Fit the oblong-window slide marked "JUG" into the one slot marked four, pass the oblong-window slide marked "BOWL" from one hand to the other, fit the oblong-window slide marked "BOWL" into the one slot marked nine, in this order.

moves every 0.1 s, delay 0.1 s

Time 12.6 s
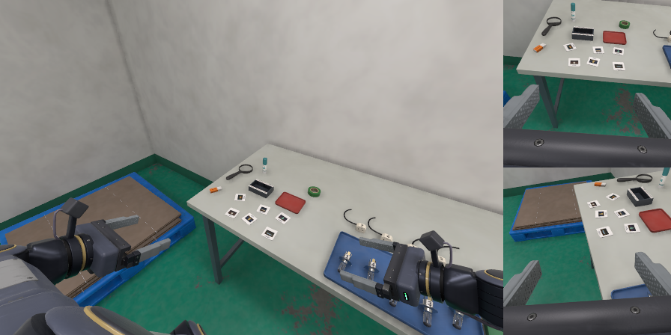C534 R557615321435546561568500573110e580543223 L438598328547549573583502445110e474541250

hold
R498501502 L501500501501501501500
R494503506499500499500 L503501504503503502500
R488508514 L508504509507506504500
R482513522498501498489 L513507515511509507480
R476518530497501497500 L518509520515513509500
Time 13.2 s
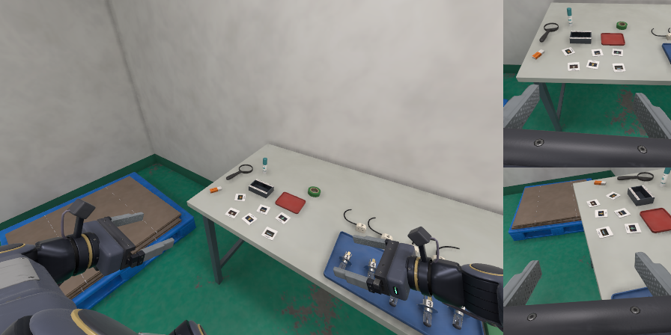C534 R553618327436548560569500573099e580543229 L441600332550545574578512439096e470541250

R471521536497501496486 L520510524517515511471
R469522538497501496500 L521511525518516511500
R469522539496501496487 L523512525519516512468
R469522538496501496500 L522512524519516512500
R469522538497502496492 L522511523519516512473
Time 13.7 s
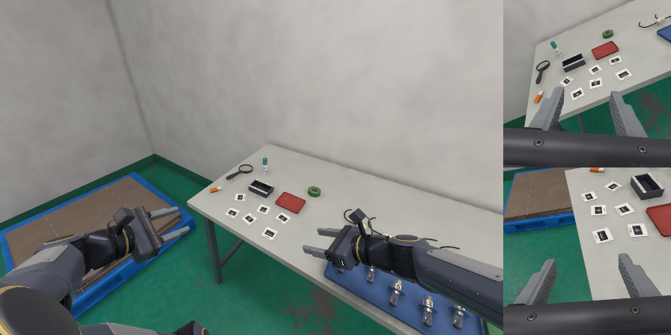C534 R538630346440556557569501572072e576548251 L453606345563533570552548430044e455540255

R469521539497502496500 L522511524519516512500
R468520540496501496500 L523512524519517512500
R469519539496501496500 L522512523519517512500
R468518540497501496500 L523512523520517512500
R468516540497502496500 L523512523520516512500
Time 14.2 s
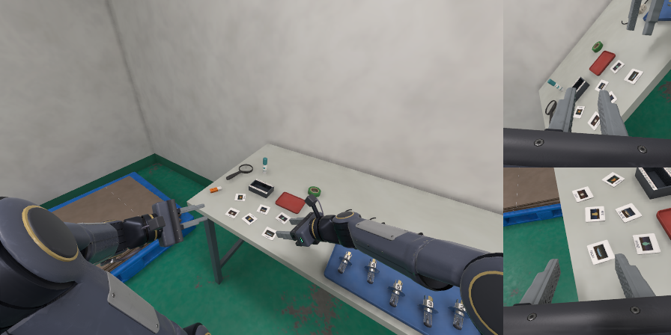C534 R521641367446564554571500571064e561557272 L465613358577526558518579441026e443540275

R469515539497502496500 L522512522519516511500
R468516539497501496500 L522512522519516512500
R471517537497501496500 L522512522519516512500
R474519533497501497500 L521512521518515511500
R477520529497501497500 L519511519516514510500
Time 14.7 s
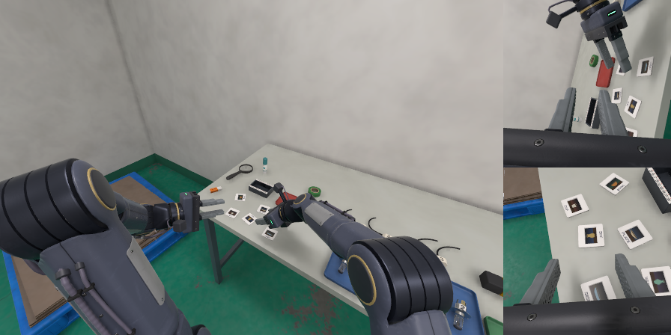C534 R506650387451571550572500570064e541573287 L476620370587526543487594470026e440545296

R482519523498501498500 L517509516514512509500
R485517518499501498500 L514508513512510508500
R490514513 L510506509509508506500
R493509507 L506503506506505504500
R497504503500501500500 L503501502
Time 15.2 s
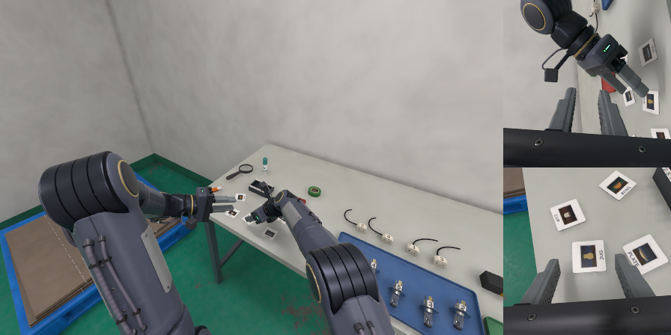C534 R498659396454574549573500569064e533587294 L482624377590529533472596492026e441548305

L502499499501501500500
hold
L500499499
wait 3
R501498498 L500498498
L500498497
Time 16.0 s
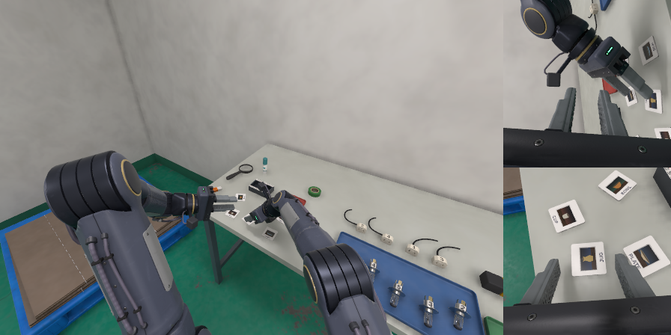C534 R498659396454574549573500568064e533588294 L483624377590529533472596493026e441548306

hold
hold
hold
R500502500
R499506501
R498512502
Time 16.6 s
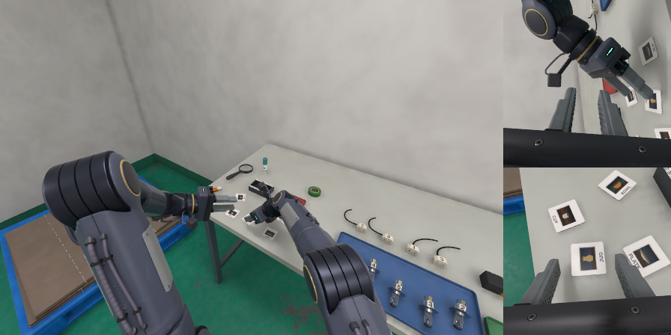C534 R498660397454574549573500568064e533589295 L483624376590529533472596493026e441548306

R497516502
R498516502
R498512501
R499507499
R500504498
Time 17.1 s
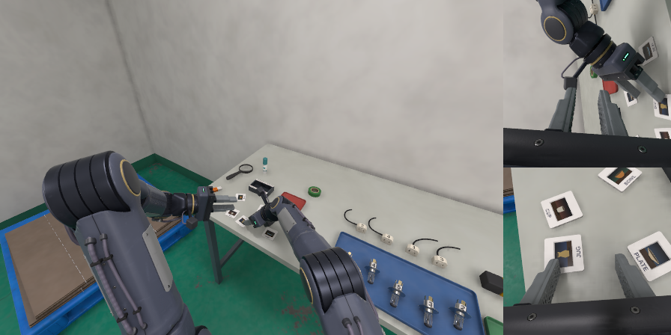C534 R497667398454574549573500568064e532594297 L483624376590529533472596493026e441548306

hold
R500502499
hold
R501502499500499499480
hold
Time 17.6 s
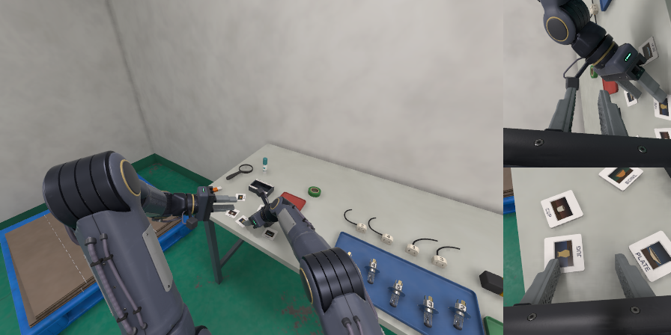C534 R496668398454574549573500568064e532595297 L483624377590529533472596493026e441548306

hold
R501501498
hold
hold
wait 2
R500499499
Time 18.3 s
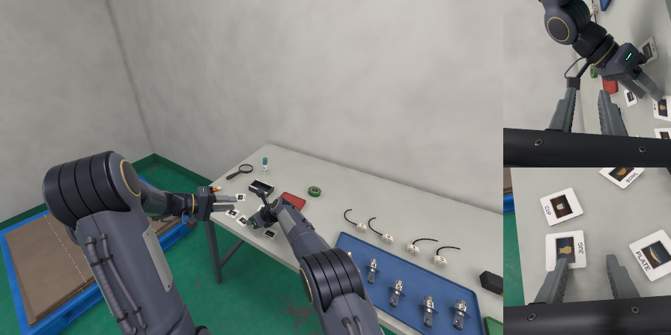C534 R497668398454574548573500569044e532595297 L483624376590529533472596493026e441548306

R500498499500500500520
R500496499
R499493498
R495490497
R491489495500499500500
R487494494500498500500
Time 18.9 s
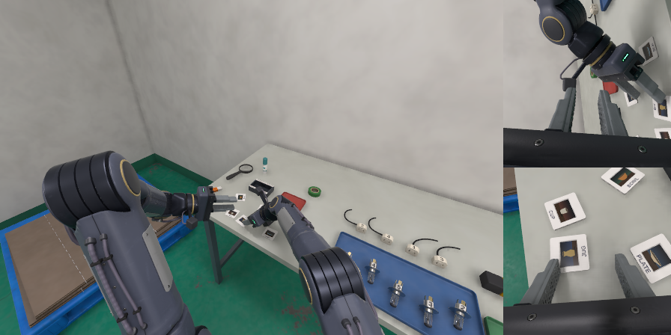C534 R495665397454574548572500569064e532594296 L483624376590529533472596493026e441548305

R486500493500497500500
R489506495
R494508497
R498507498
R500503498
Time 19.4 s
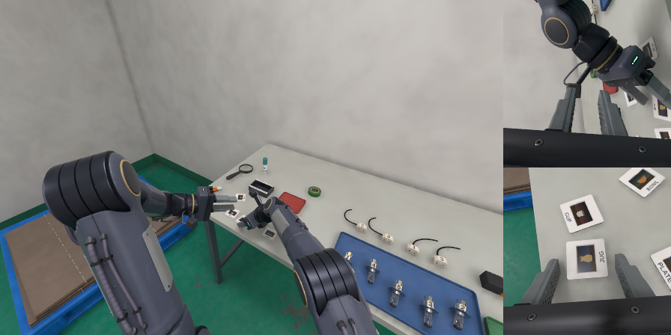C534 R490668396453575547570500571064e529595296 L483624376590529533472596493026e441548306

R500501498
hold
R500499499
R500499499500500500480
hold
hold
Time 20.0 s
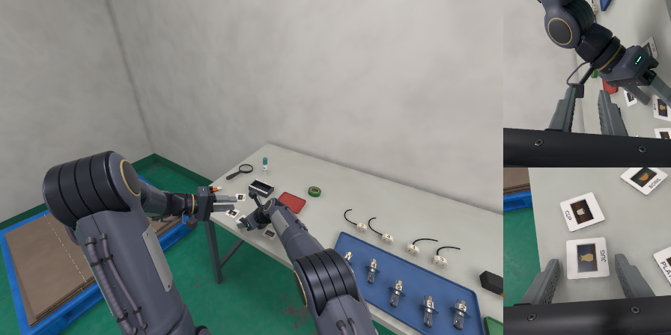C534 R490668396453575547570500571064e529595296 L483624376590529533472596493026e441548306

hold
hold
R501499499
hold
R501499499500500501494
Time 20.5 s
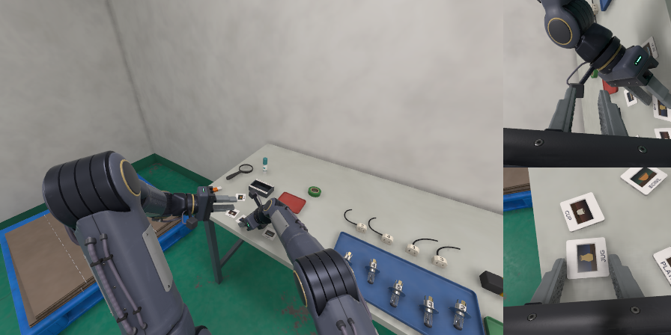C534 R490668396453575547570500571049e529595296 L483624376590529533472596493026e441548306

hold
hold
R501494498500499500500
R503487497500499501500
R507477495500498503500e506486496
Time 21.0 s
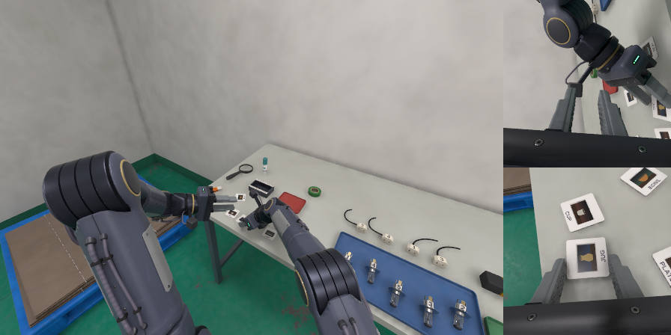C534 R490667395452574546570501572049e530595296 L483624376590529533472596493026e441548306

R511469492500496504500
R517462489500494506500
R522459486499493509500 L501499499
R526458484498491510500 L503500501
R526459484498490511500 L506501503
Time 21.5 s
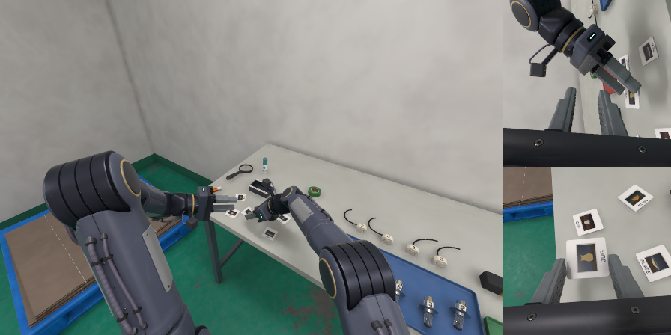C534 R500647390438568540561510578049e542581293 L483624377590529533472596493026e441549306

R524462485499491511500 L510503507
R520465487499492510500 L515504511
R511470492499493507500 L519505514
R501477498499495505500 L521506515
R492486504 L520506515
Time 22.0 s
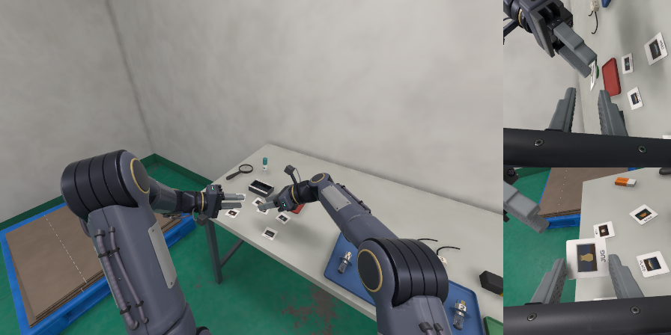C534 R507632385425559530549519585049e553578291 L490626382590529532472596493026e442550310

R487492507 L517506513
R487495505 L512504508
R492496503 L508501504
R497498501 L504499501
hold
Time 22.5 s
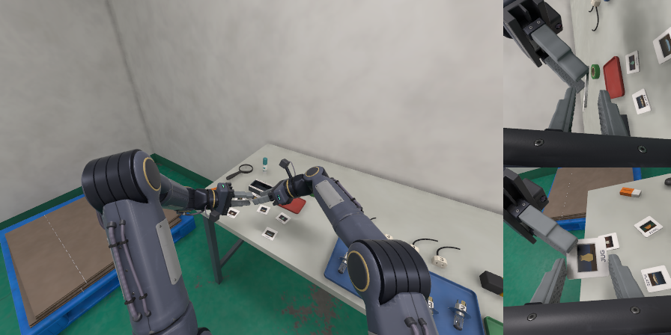C534 R502629388424558529548520586049e551582293 L496629388590529532472596493026e444553316

hold
hold
L500499499500499500486
L500499499500499500474
hold
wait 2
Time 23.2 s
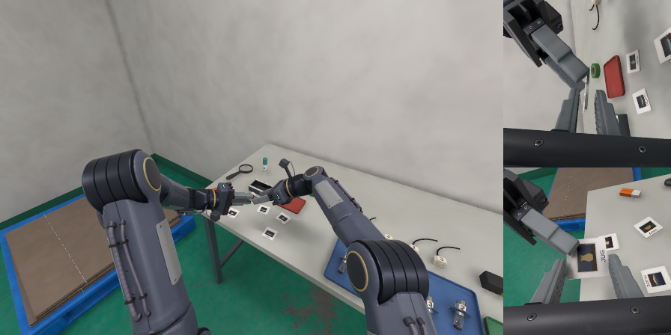C534 R502629388424558529548520586049e551582294 L496629388590529533472596493004e444553316

hold
L501499499
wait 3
R500499498500499500526
hold
hold
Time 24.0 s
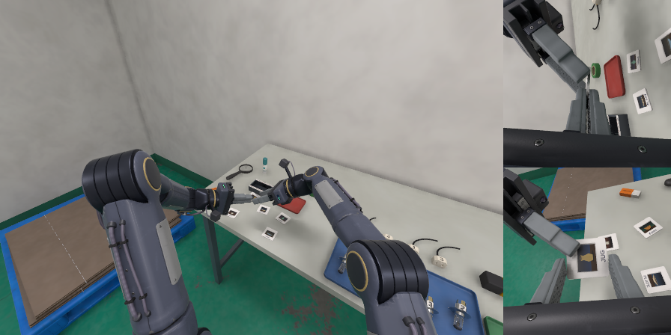C534 R502629388423557529547520586056e551583294 L497629388590529534472596492002e444553316

hold
hold
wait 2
R501499498
R503498498
R505496497
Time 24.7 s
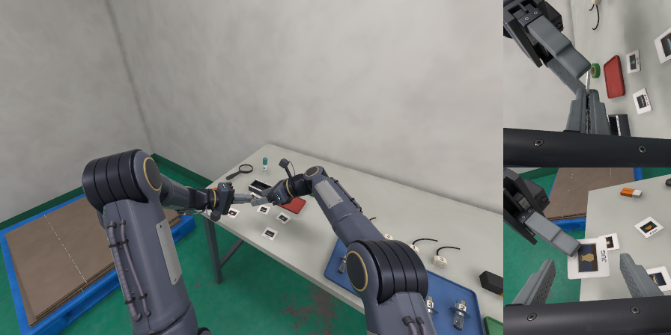C534 R502629388423557528547520586075e551583294 L497629388590529533472596493002e444553316

R508493495 L500499500499499500500
R513489493 L500500503497497499500
R520487491501502499500 L501501510494494498500
R526487489501505498500 L503503517490490496500
R529490488501509496500e505470479 L503505523485485495500
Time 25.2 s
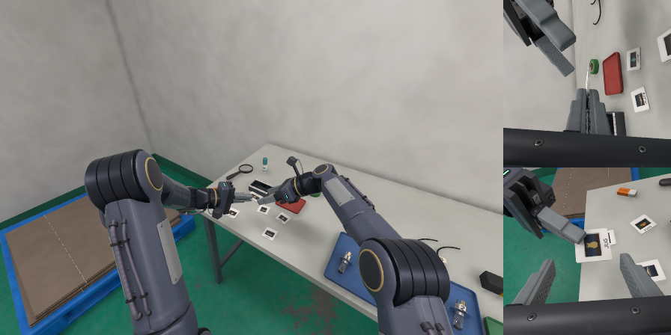C534 R509625386424558530549519585075e554578291 L497629391588530537474595485002e444553316

R533495487501514493500 L503506528482482494500
R534500485501518490500 L502507530481480493500
R537503484501521489500 L502507530481480493500
R536503484501521489500 L502507531480480493500
R534503485501519490500 L503508531480480493500
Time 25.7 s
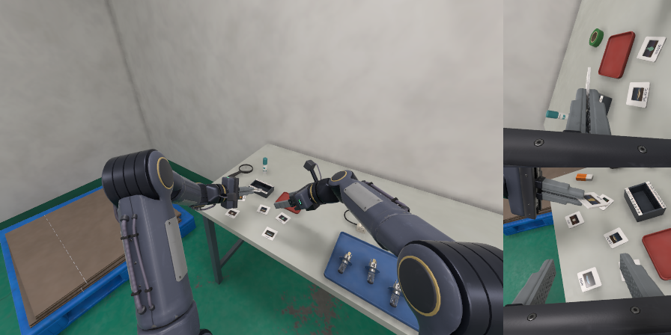C534 R527624379446567551574509567075e554560277 L498633407577535553496586449002e447555321

R526503488501515492500 L502508530480480493500
R518502491501511495500 L502508530480479493500
R510500494500506497500 L502508530480480494500
L502508529480480494500
L502508529480480493500
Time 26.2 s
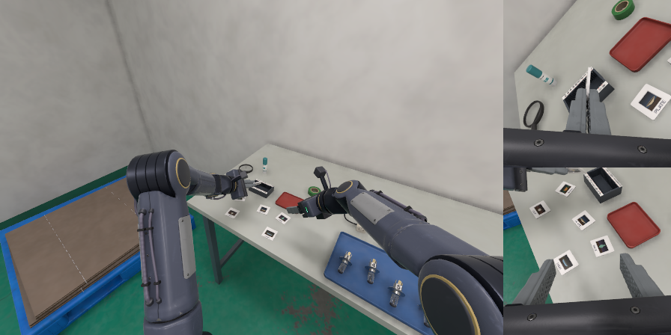C534 R537625375464570561586500550075e551552267 L499638423561548562528560425002e453558327

L502508528480480493500
L502509528480480493500
L502508528481480493500
L502508527481481493500
L503507525481481493500
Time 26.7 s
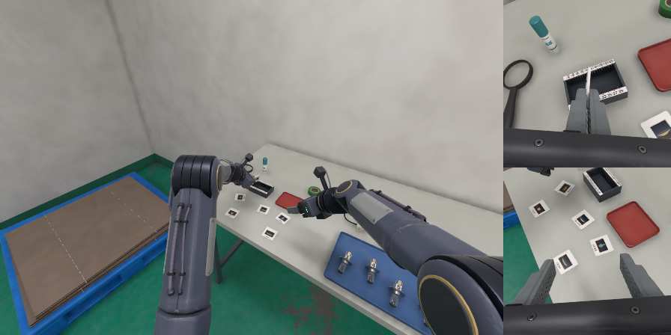C534 R537625375464571561586500551075e550552267 L500644440545566560563524426002e473567336

L503508523482482494500
L503509520485484495500
L502510515488487496500
L501509510492491497500
L500507504496495498500
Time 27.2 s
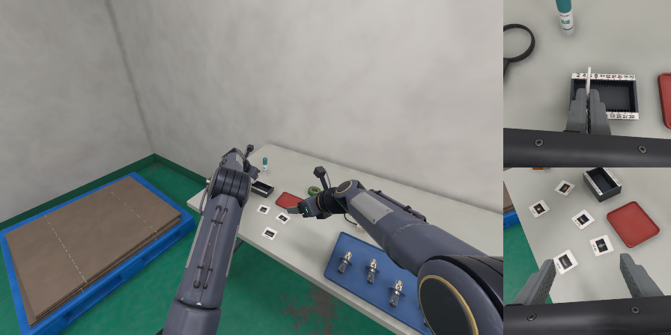C534 R537625374464571561586500551075e550552267 L501649449537576553580502440002e483579342

L500505501
L501502499
L501501499
L500500498
hold
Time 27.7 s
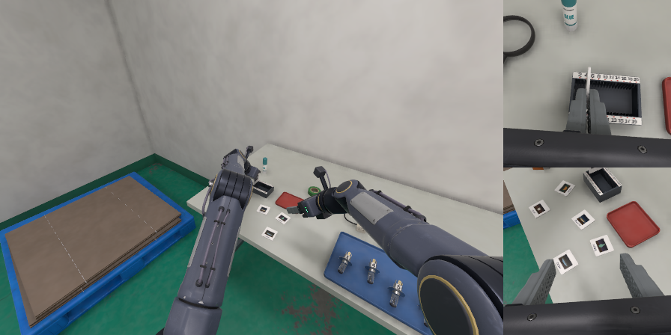C534 R537625374464571561586500551075e550552267 L501651450537577552582500442002e484583344

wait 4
R500500498
hold
hold
R500499499
hold
L500499499
L500501500
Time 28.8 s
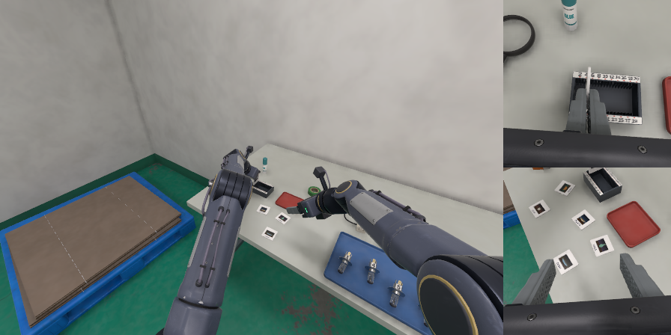C534 R537625374464571561586500551075e550552267 L501651450537577552582500442002e484582344

L501503501
L501504501
L500504499
L499504498
L500504498
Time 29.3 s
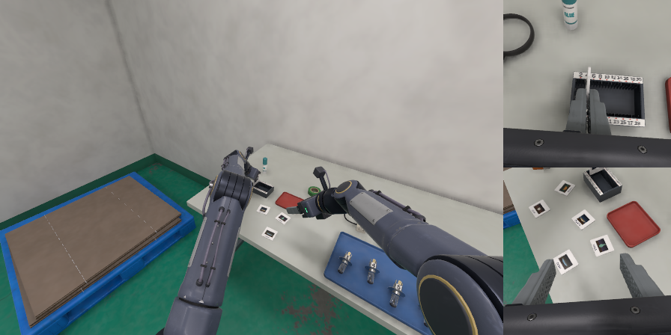C534 R537625374464571561586500551075e550552267 L502653451537577552582500442002e484584345

L500504499
L500504499
L500504499
L500504499
L501504499
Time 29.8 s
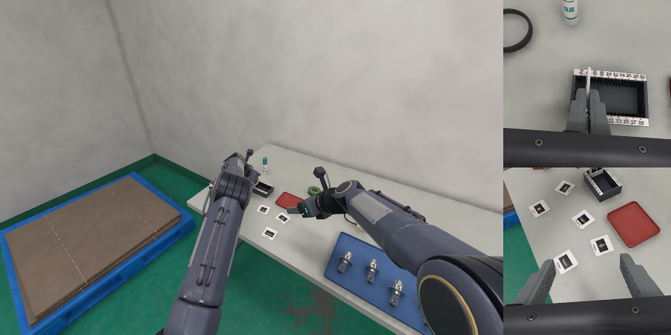C534 R537625374464571561586500551075e550552267 L501656451537577552582500442002e484585346

L501504498
L501504498
L500503498
L500503499
L500502499
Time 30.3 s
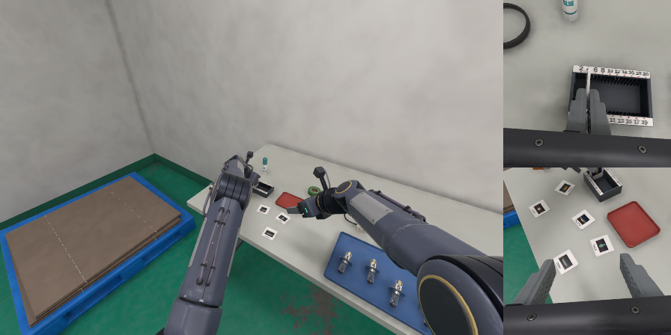C534 R537625374464571561586500551075e550552267 L501659451537577552582500442002e484586346

L500501499
hold
hold
L500501498500500500514
hold
hold
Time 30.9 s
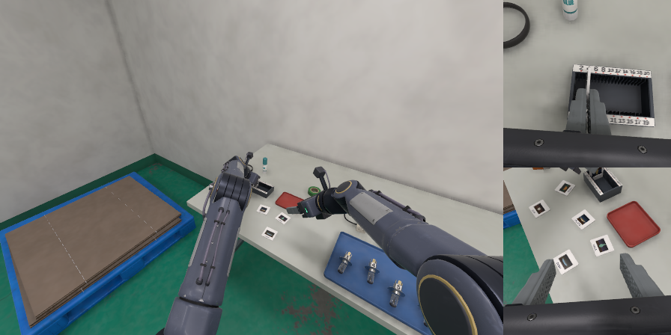C534 R537625375464571561586500551075e550552267 L501659451537577553582500442002e483586346

hold
hold
hold
L500496499
L500494498
L499490497
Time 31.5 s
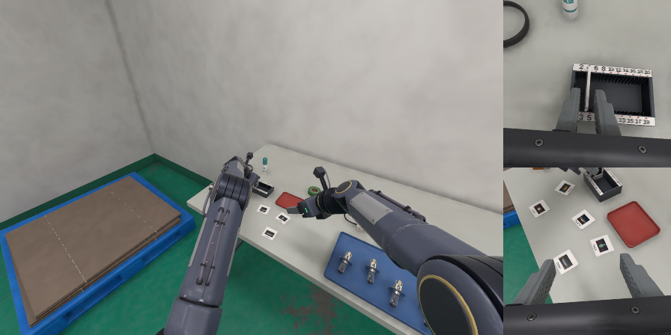C534 R537625374464571561586500551075e550552267 L501659451537577552582500442016e483586346

L497487495500499500500
L492485494500495500505
L487486492500490500500
L483492491500485500513
L479498491500481500500
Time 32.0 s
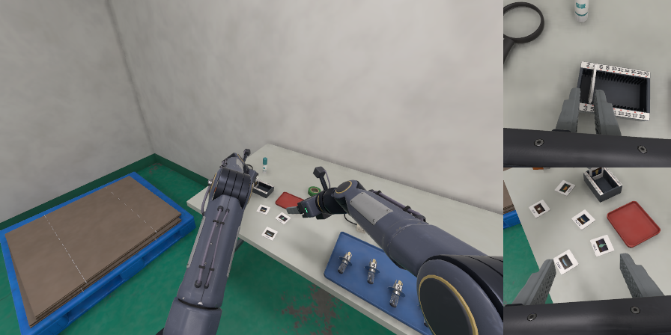C534 R537625374464571561586500551075e550552267 L496653448530577557589500454019e485579342

L478505492500480500512
L479510491500480500500
L482514492500482501500
L484515493501485501500
L488513494501489500500
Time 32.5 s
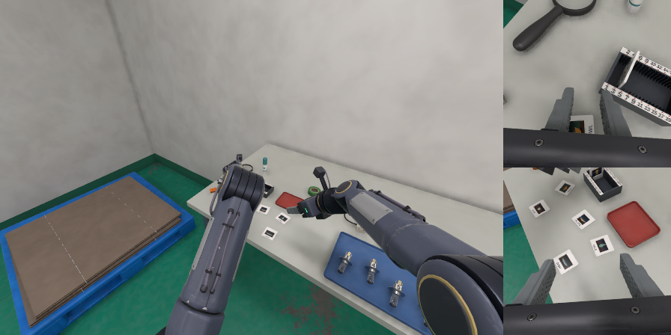C534 R537625374464571561586500551075e550552267 L487658445511577563599500483031e491577339

L492508496500493500500
L496504497
hold
hold
hold
L500502499
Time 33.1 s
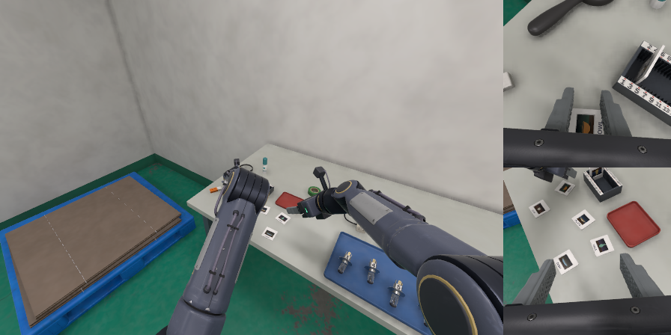C534 R536625374464571561586500551075e550552267 L483662443506577564600500491031e493578338

L500506500500499500500
L500510501
L500512500
L500509498
L500505497
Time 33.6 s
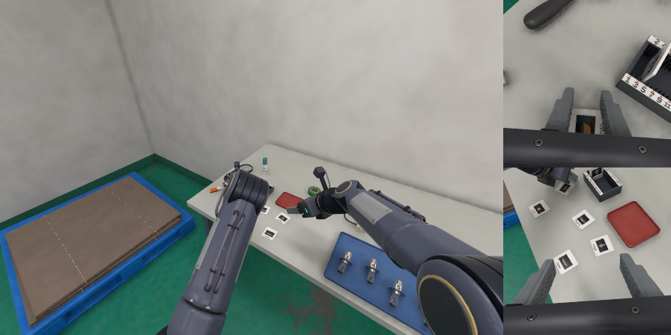C534 R537625374464571561586500551075e550552267 L483667444505577564600500492031e493581340

L500501495
L500500493500498500500
L501499490500496500500
L503499487500493500500
L504499484500491500500
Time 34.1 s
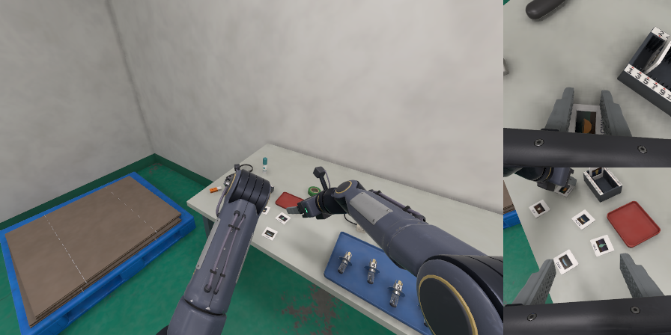C534 R537625374464571561586500551075e550552267 L484668440502577564600500498031e496579338

L504499483500490500500
L505499481500491500500
L507499480501493501500
L509499479
L510500479500499500500
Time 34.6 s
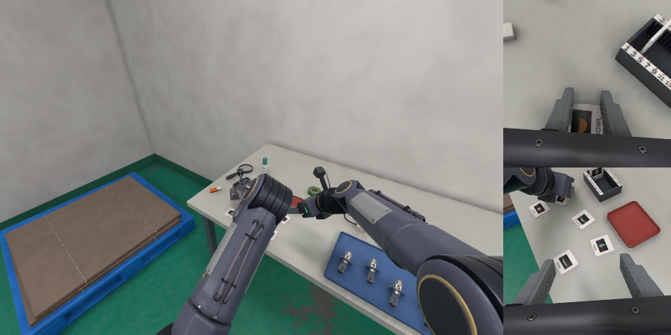C534 R536625375464571561586500551075e550552267 L487668431493576564599500511031e506578331

L510499479
L510500479
L509499479
L507499478
L506499478
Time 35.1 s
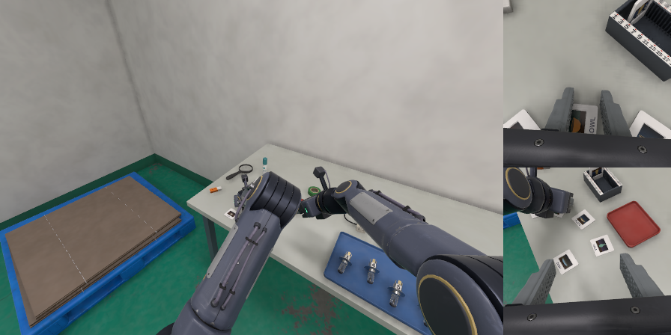C534 R536625375464571561586500551075e550552267 L491668421493576564599500511031e507571325

L505500478
L505499479
L503499479
L503500484
L501500490
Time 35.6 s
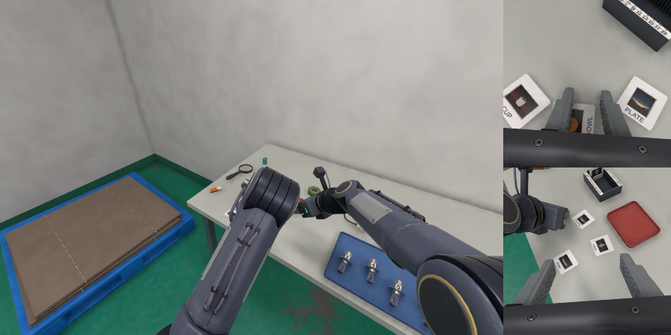C534 R536625375464571561586500551075e550552267 L493668411493576564599500511031e505566321

L500500495
hold
hold
L500497499499500500500
L500493500498500500500
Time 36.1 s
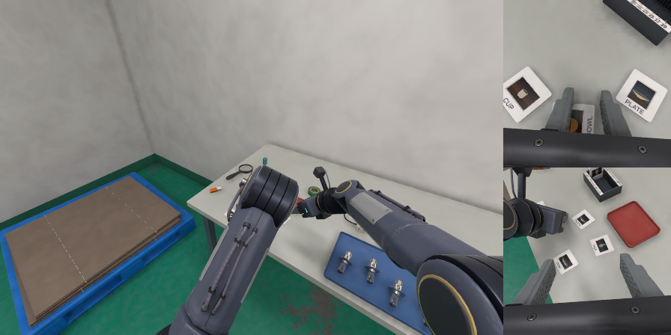C534 R536625375464571561586500551075e550552267 L494668409493577564599500511031e504564320

L500485501496502500500
L498478502495505501500
L496471501494510502500
L493467501494516503500
L490467499496523504500
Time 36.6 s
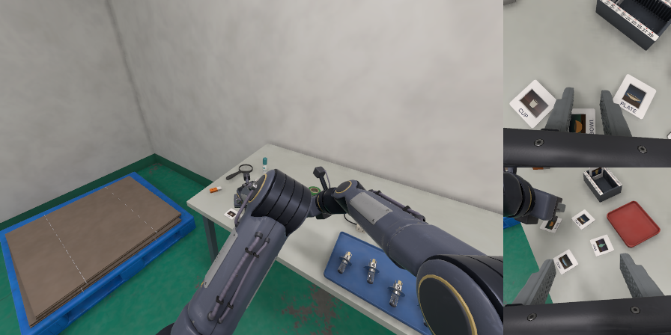C534 R536625375464571561586500551075e550552267 L492656411499582557600503497031e506562315

L488471497498528504497
L488478495502531502500
L488483494505532501500
L488487492508531500500
L488487491509532499500e438494500
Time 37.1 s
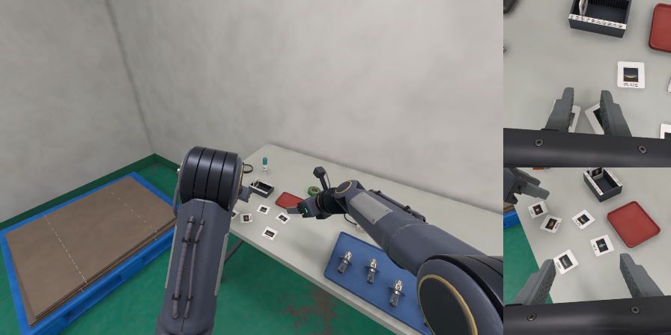C534 R537625375464571561586500551075e550552267 L487646409522581554587509451028e480551315

R497501501502501500500 L488487490510532499500
R493504503504502501500 L488487489511532500500
R486508506507503502500 L488487487512529500500
R482512509509505503495 L488485486515528500500
R476516512509507503500 L488484484519526501500
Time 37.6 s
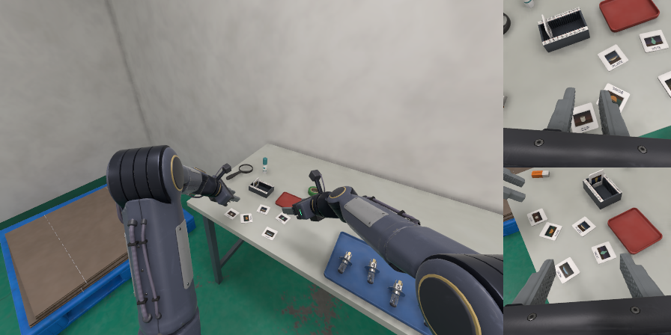C534 R531629378465564568588498547075e552553268 L480639403554569548546524414028e453549313

R473517513509507503492 L488483482522523501500
R474517511508507503500 L489484483521520501500
R478516510506506503500 L491485484520518501500
R478515510504506503497 L491486484520518501500
R475513512503507502500e512529525 L490484482522519501500
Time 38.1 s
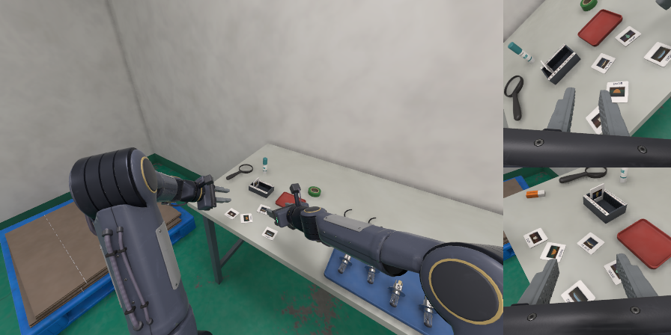C534 R518638384472554579594498535064e565564279 L474631395571552548514557419028e445549309

R470514513501508502500e483521522 L489483480524520501500
R468515513497509501500e458512516 L488483479524521501500
R468515514494509500500 L488483479524521502500
R469514513493508499500 L489485479524518503500
R473517511492507499500 L491486480523516504500
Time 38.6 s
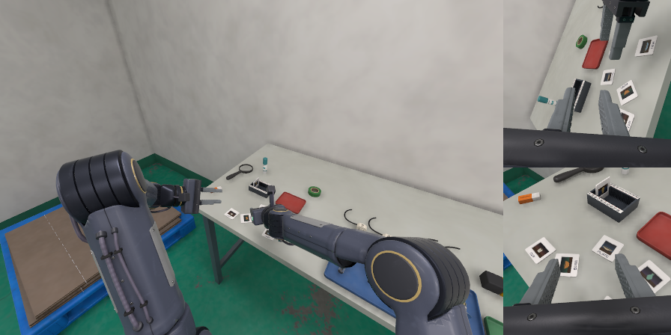C534 R504645391482558580598500522064e553571286 L468624386584537540489584446028e442549308

R476520508491507499500 L492488481522514505500
R480521506491506499500 L492490483521512505500
R484520504492504499500 L493491484519509505500
R490518502494503499500 L494493486516507504500
R494513501496502499500 L496494490511505503500
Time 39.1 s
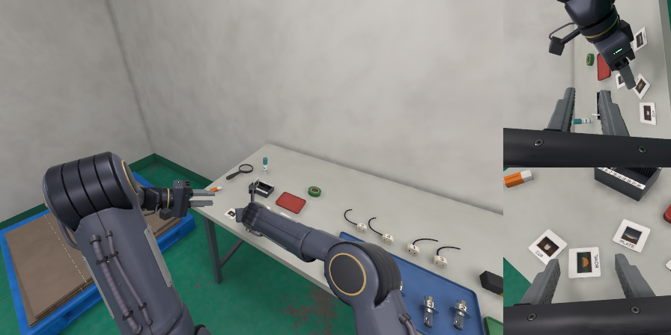C534 R493657396492571570599500511064e542587295 L464618377589530534473596487028e440549305

R496506500 L498496494506503502500
R499502499
R500499499500500500500
R501499499
hold
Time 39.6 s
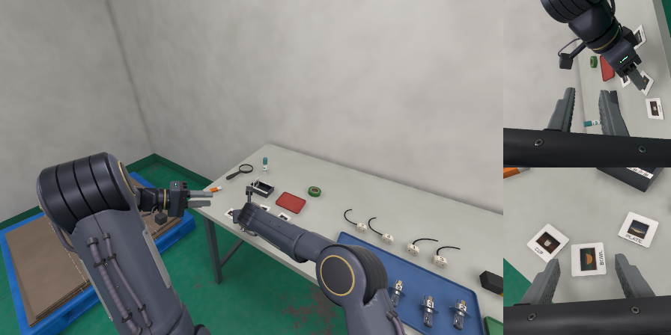C534 R492659396493572569599500511064e540590296 L463618375590529533471596493028e440548304

hold
hold
R501498499
hold
R500498499
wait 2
R500502499
R500506500
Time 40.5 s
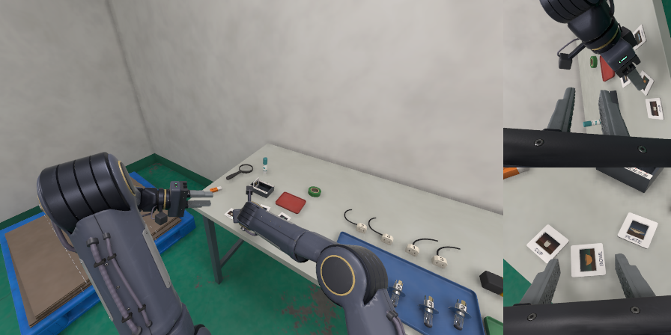C534 R492659396493572569599500511064e540590296 L463618375590529533471596493028e440548304

R500512502
R500516503
R500516503
R500512501
R500508500
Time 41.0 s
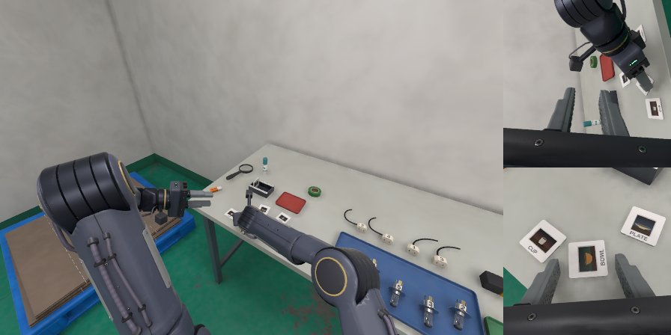C534 R492665398493572569599500511064e539594298 L463618375590529533471596493028e440548304

R500503499
hold
R500500498
hold
R501499499500500500480
hold
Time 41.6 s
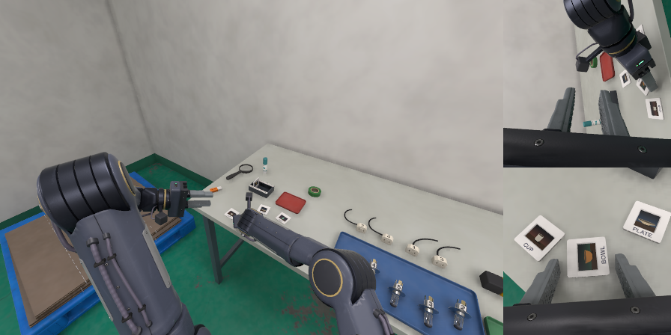C534 R492668398493572569599500511064e538596298 L463618375590529533471596493028e440548304

hold
hold
hold
hold
hold
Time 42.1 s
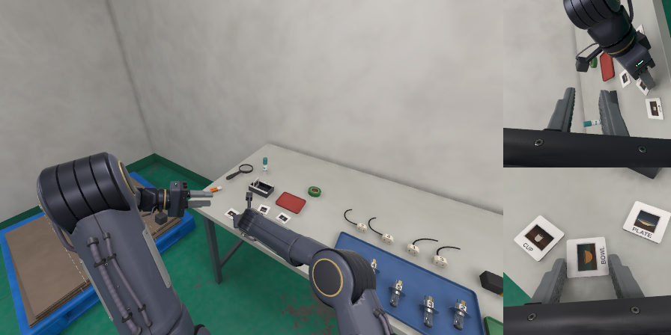C534 R492668398493572569599500511050e539596298 L463618375590529533471596493028e440548304

hold
R500499499501500500494
hold
R500499498500500500500
hold
hold
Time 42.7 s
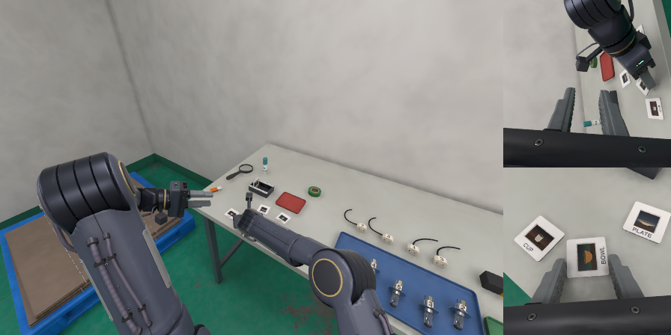C534 R492668398493572569599500511049e538596298 L463618375590529533471596493028e440548304

R501494498500499501500
R503487497501496501500
R506477495501492503500 L503500500
R509470493501487504500 L507501501
R513467491501483506500 L513503503
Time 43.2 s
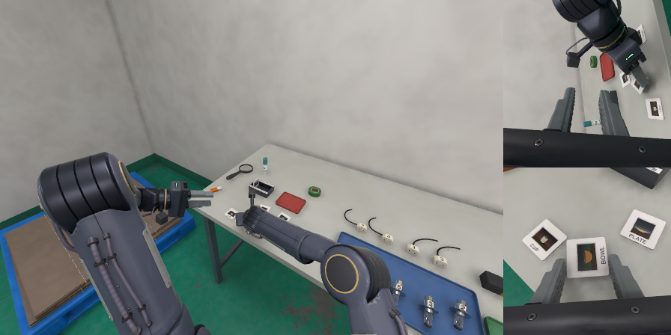C534 R493662397485571569598503519049e543592298 L464618376590529533471596493028e440548305

R515467488501479507500 L518505505
R517466486501475508500 L523507507
R518469486502474508500 L526507507
R519469485502473509500 L526507508
R519470484502473509500 L526508508
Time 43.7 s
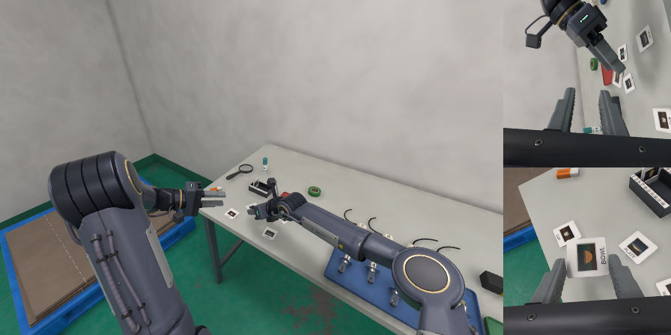C534 R501646391451566558582513555049e574593295 L474621380590529533471596493028e441549307

R518469485502474509500 L527508509
R515472487502476509500 L527508508
R507476491502480507500 L527507509
R499482497501486505500 L526508508
R489488503500492502500 L524506507
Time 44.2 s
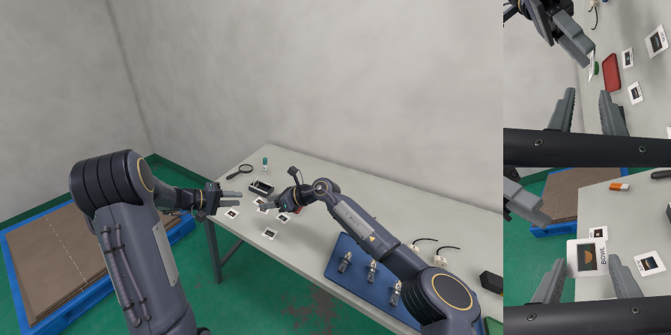C534 R508632385424555534551519584049e587609294 L488626385590529533471596493028e443551312

R486492506500497501500 L520505506
R487495505 L515504504
R492497503 L509502502
R497498501 L504500500
hold
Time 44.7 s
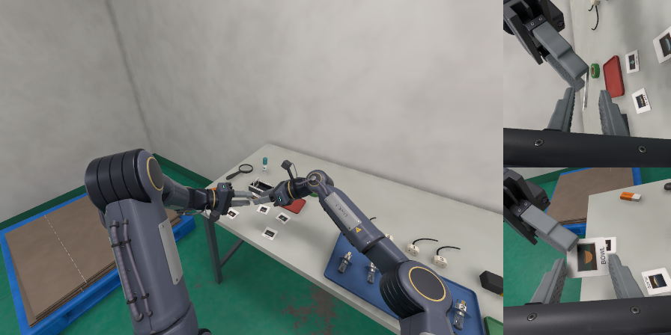C534 R502629388422554530547520586049e577609298 L496629388590529533471596493028e445553316

L501499499
hold
L500499499500500500484
hold
L500498498501501500472
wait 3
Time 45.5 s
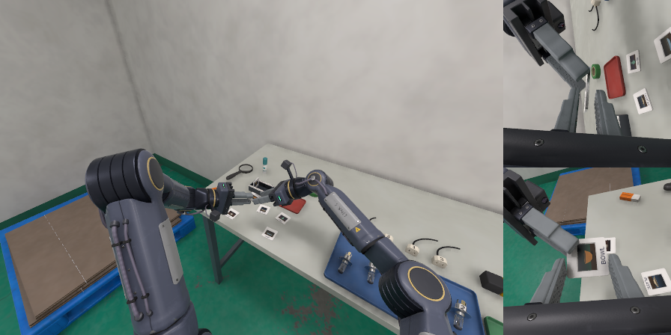C534 R502629388422554530547520586049e577609298 L496628388590529533471596494011e445553316

hold
hold
R500499499500500500526
hold
L501499499500500500500
hold
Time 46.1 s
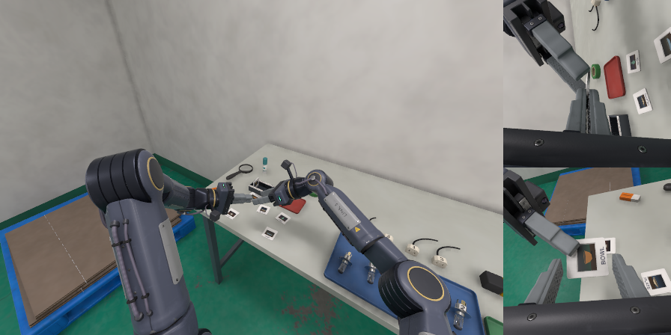C534 R502629388422554530547520586065e577609298 L496628388590529533471596494002e445553316

hold
hold
R501499498
hold
R502498498
R504496497
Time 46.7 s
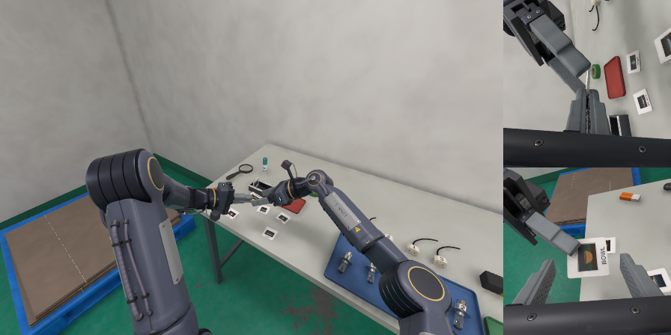C534 R503629388422554530547520586075e577609298 L497628388590529533472596494002e445553316

R509493495 L500499500499499500500
R515489493 L501500503497497499500
R521486490 L502501509494493497500
R525484487 L504502516489489496500
R531483485 L505503521485486495500
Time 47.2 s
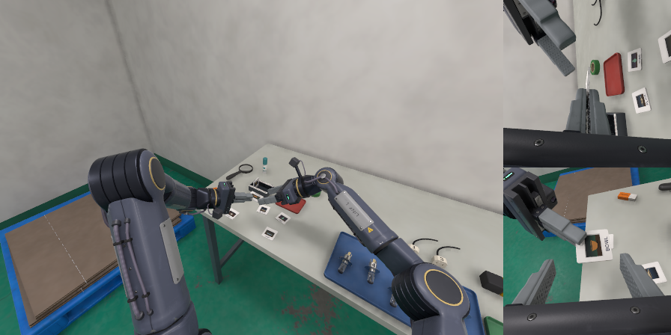C534 R510624385422554531548520586075e582607296 L497629391588529537475596485002e445553317

R535483483 L505504526482483494500
R535485482 L504505528481481494500e511503508
R534486482 L505505529481480493500
R528489485e519493486 L505505529481480493500
R519492489 L504506529480480493500
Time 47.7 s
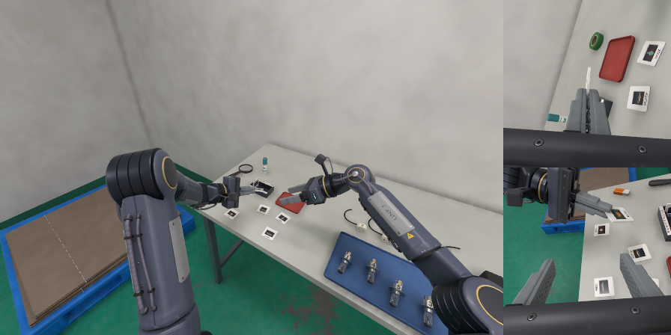C534 R528616377422554531548520586075e598603286 L500632407576535554499584446002e450555321

R509495494 L504506528480480493500
R503498497 L505506527481481493500
L505506528481480493500
L504506527480480494500
L504506527480480494500
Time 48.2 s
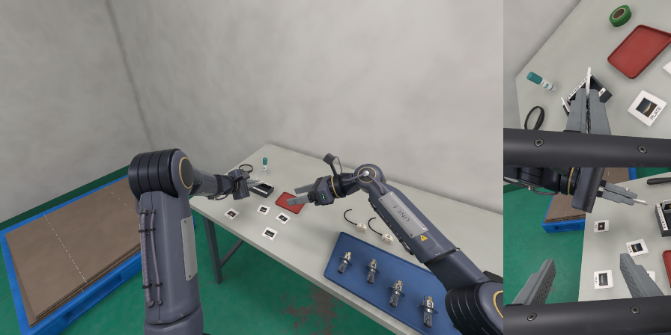C534 R530615375422554530547520586075e600603285 L502636421562547563528562426002e455557325

L504506527480480493500
L505507526481481493500
L505506525481481493500
L504506524481481493500
L504505524481481493500
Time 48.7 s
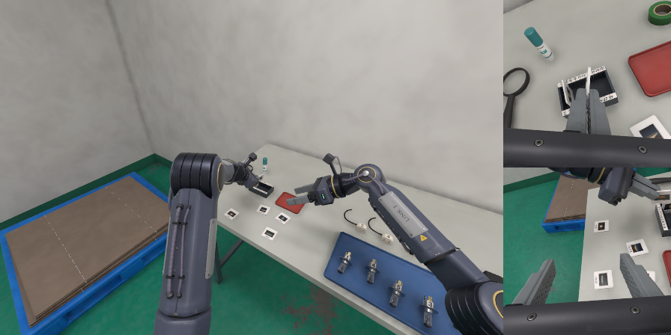C534 R530615375422554530547520586075e600603285 L504640435547563562559529425002e470562331

L505507522482482494500
L505508520484484494500
L504510515488487495500
L501513510491490496500
L501514505495494498500
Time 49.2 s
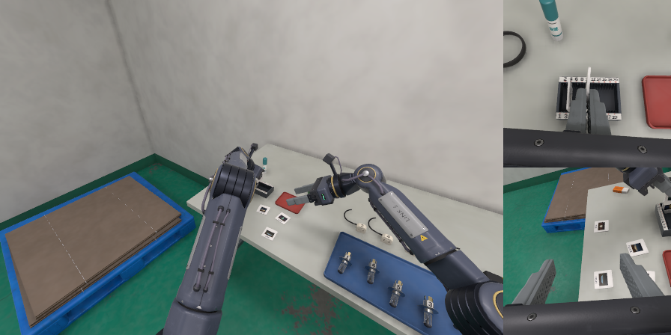C534 R530615375422554530547520586075e600603285 L506645445538575554579503439002e486575339

L500513502
L500510500
L500506498
L500503498
L500501498
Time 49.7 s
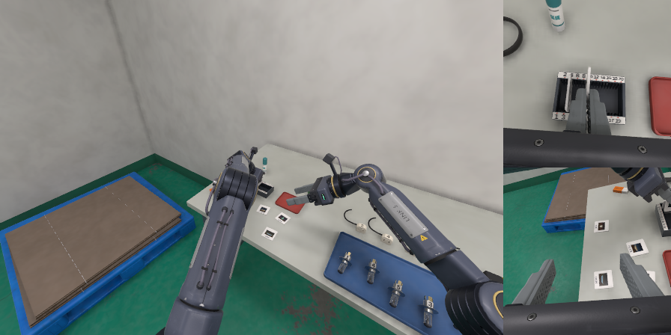C534 R530615375422554530547520586075e600603285 L506651447537576553582500442002e487579341

L500500499
hold
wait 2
L500500499
L501502499
L501503499
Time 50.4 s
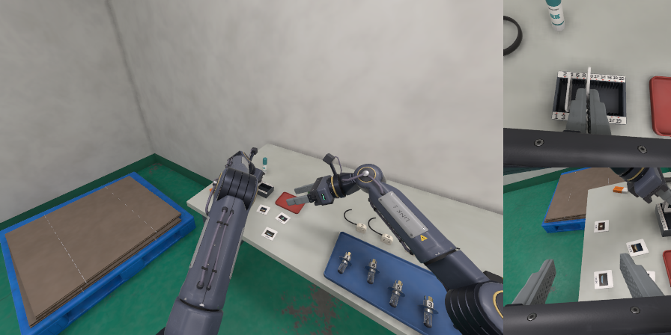C534 R530615375422554530547520586075e600603285 L506651447537576553582500442002e487580342

L501504499
L500504499
L500504499
L500504498
L500504498
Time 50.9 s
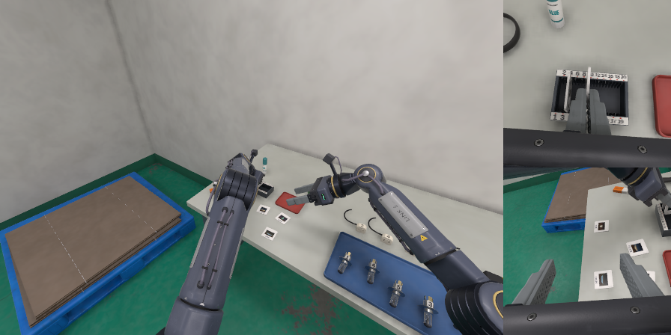C534 R530615375422554530547520586075e600603285 L506654447537576553581500442002e487581342

L500504499
L500504499
L500504499
L500504499
L500504499
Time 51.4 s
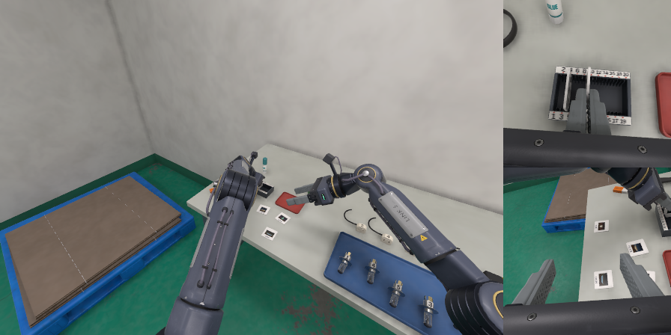C534 R530615375422554530547520586075e600603285 L506657447537576553582500442002e487582343

L500504498
L500503498
L500503499
L500502499
hold
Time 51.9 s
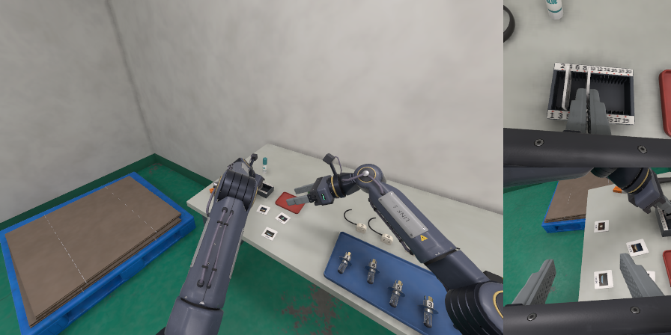C534 R530615375422554530547520586075e600603285 L506659447537576553581500442002e486583344

hold
L500501498499500500511
hold
hold
L500501498500500500500
hold
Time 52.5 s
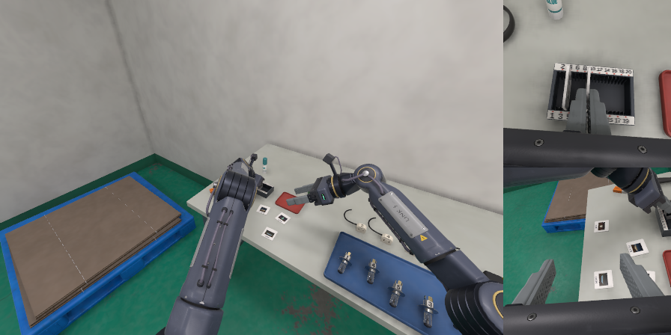C534 R530615375422554530547520586075e600603285 L506660447537576552582500442009e486583344

hold
L500497499
L500495498
L499491497
L499486496
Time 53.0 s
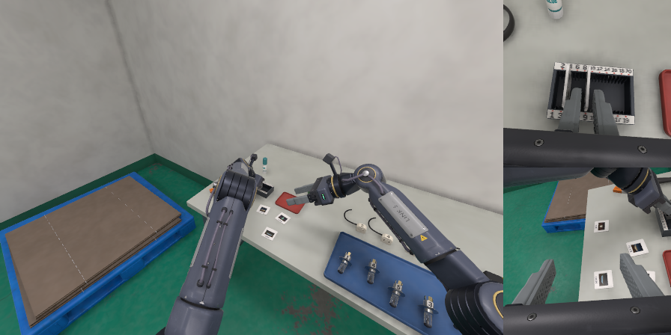C534 R530615375422554530547520586075e600603285 L506658447538576553582500442013e486582343

L497480494
L495475491e502486491
L492469488500500500523
L492463486
L490461485500500500540
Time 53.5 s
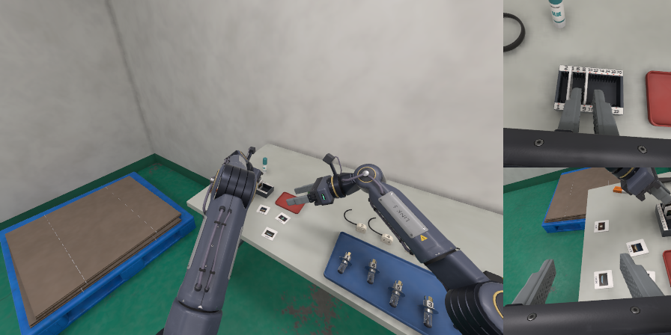C534 R530615375422554530547520586075e600603285 L503645442538576553582500442013e486573337

L491462486500500500540
L493470489500500500540
L496479492500500500531
L498488495
hold
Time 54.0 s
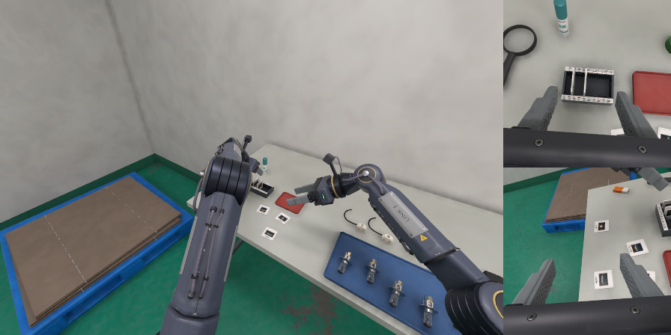C534 R530615375422554530547520586075e600603285 L500632438538576553582500442070e483565331

hold
hold
hold
hold
hold
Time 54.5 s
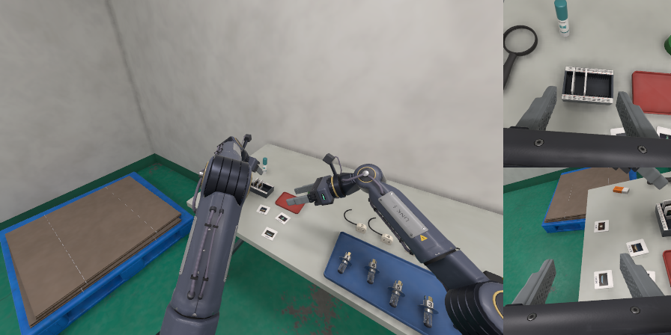C534 R530615375422554530547520586075e600603285 L500631438538576553582500442070e483565331

hold
hold
hold
hold
hold
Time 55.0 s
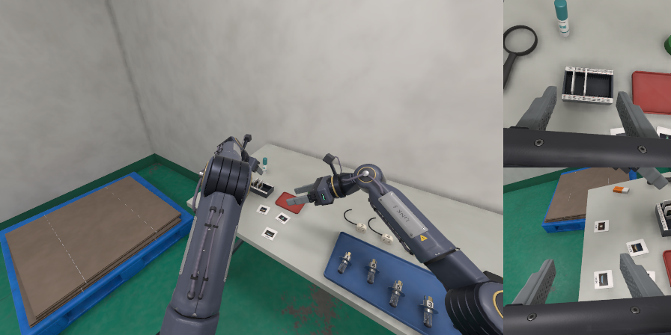C534 R530615375422554530547520586075e600603285 L500631438538576553582500442070e483565331

done
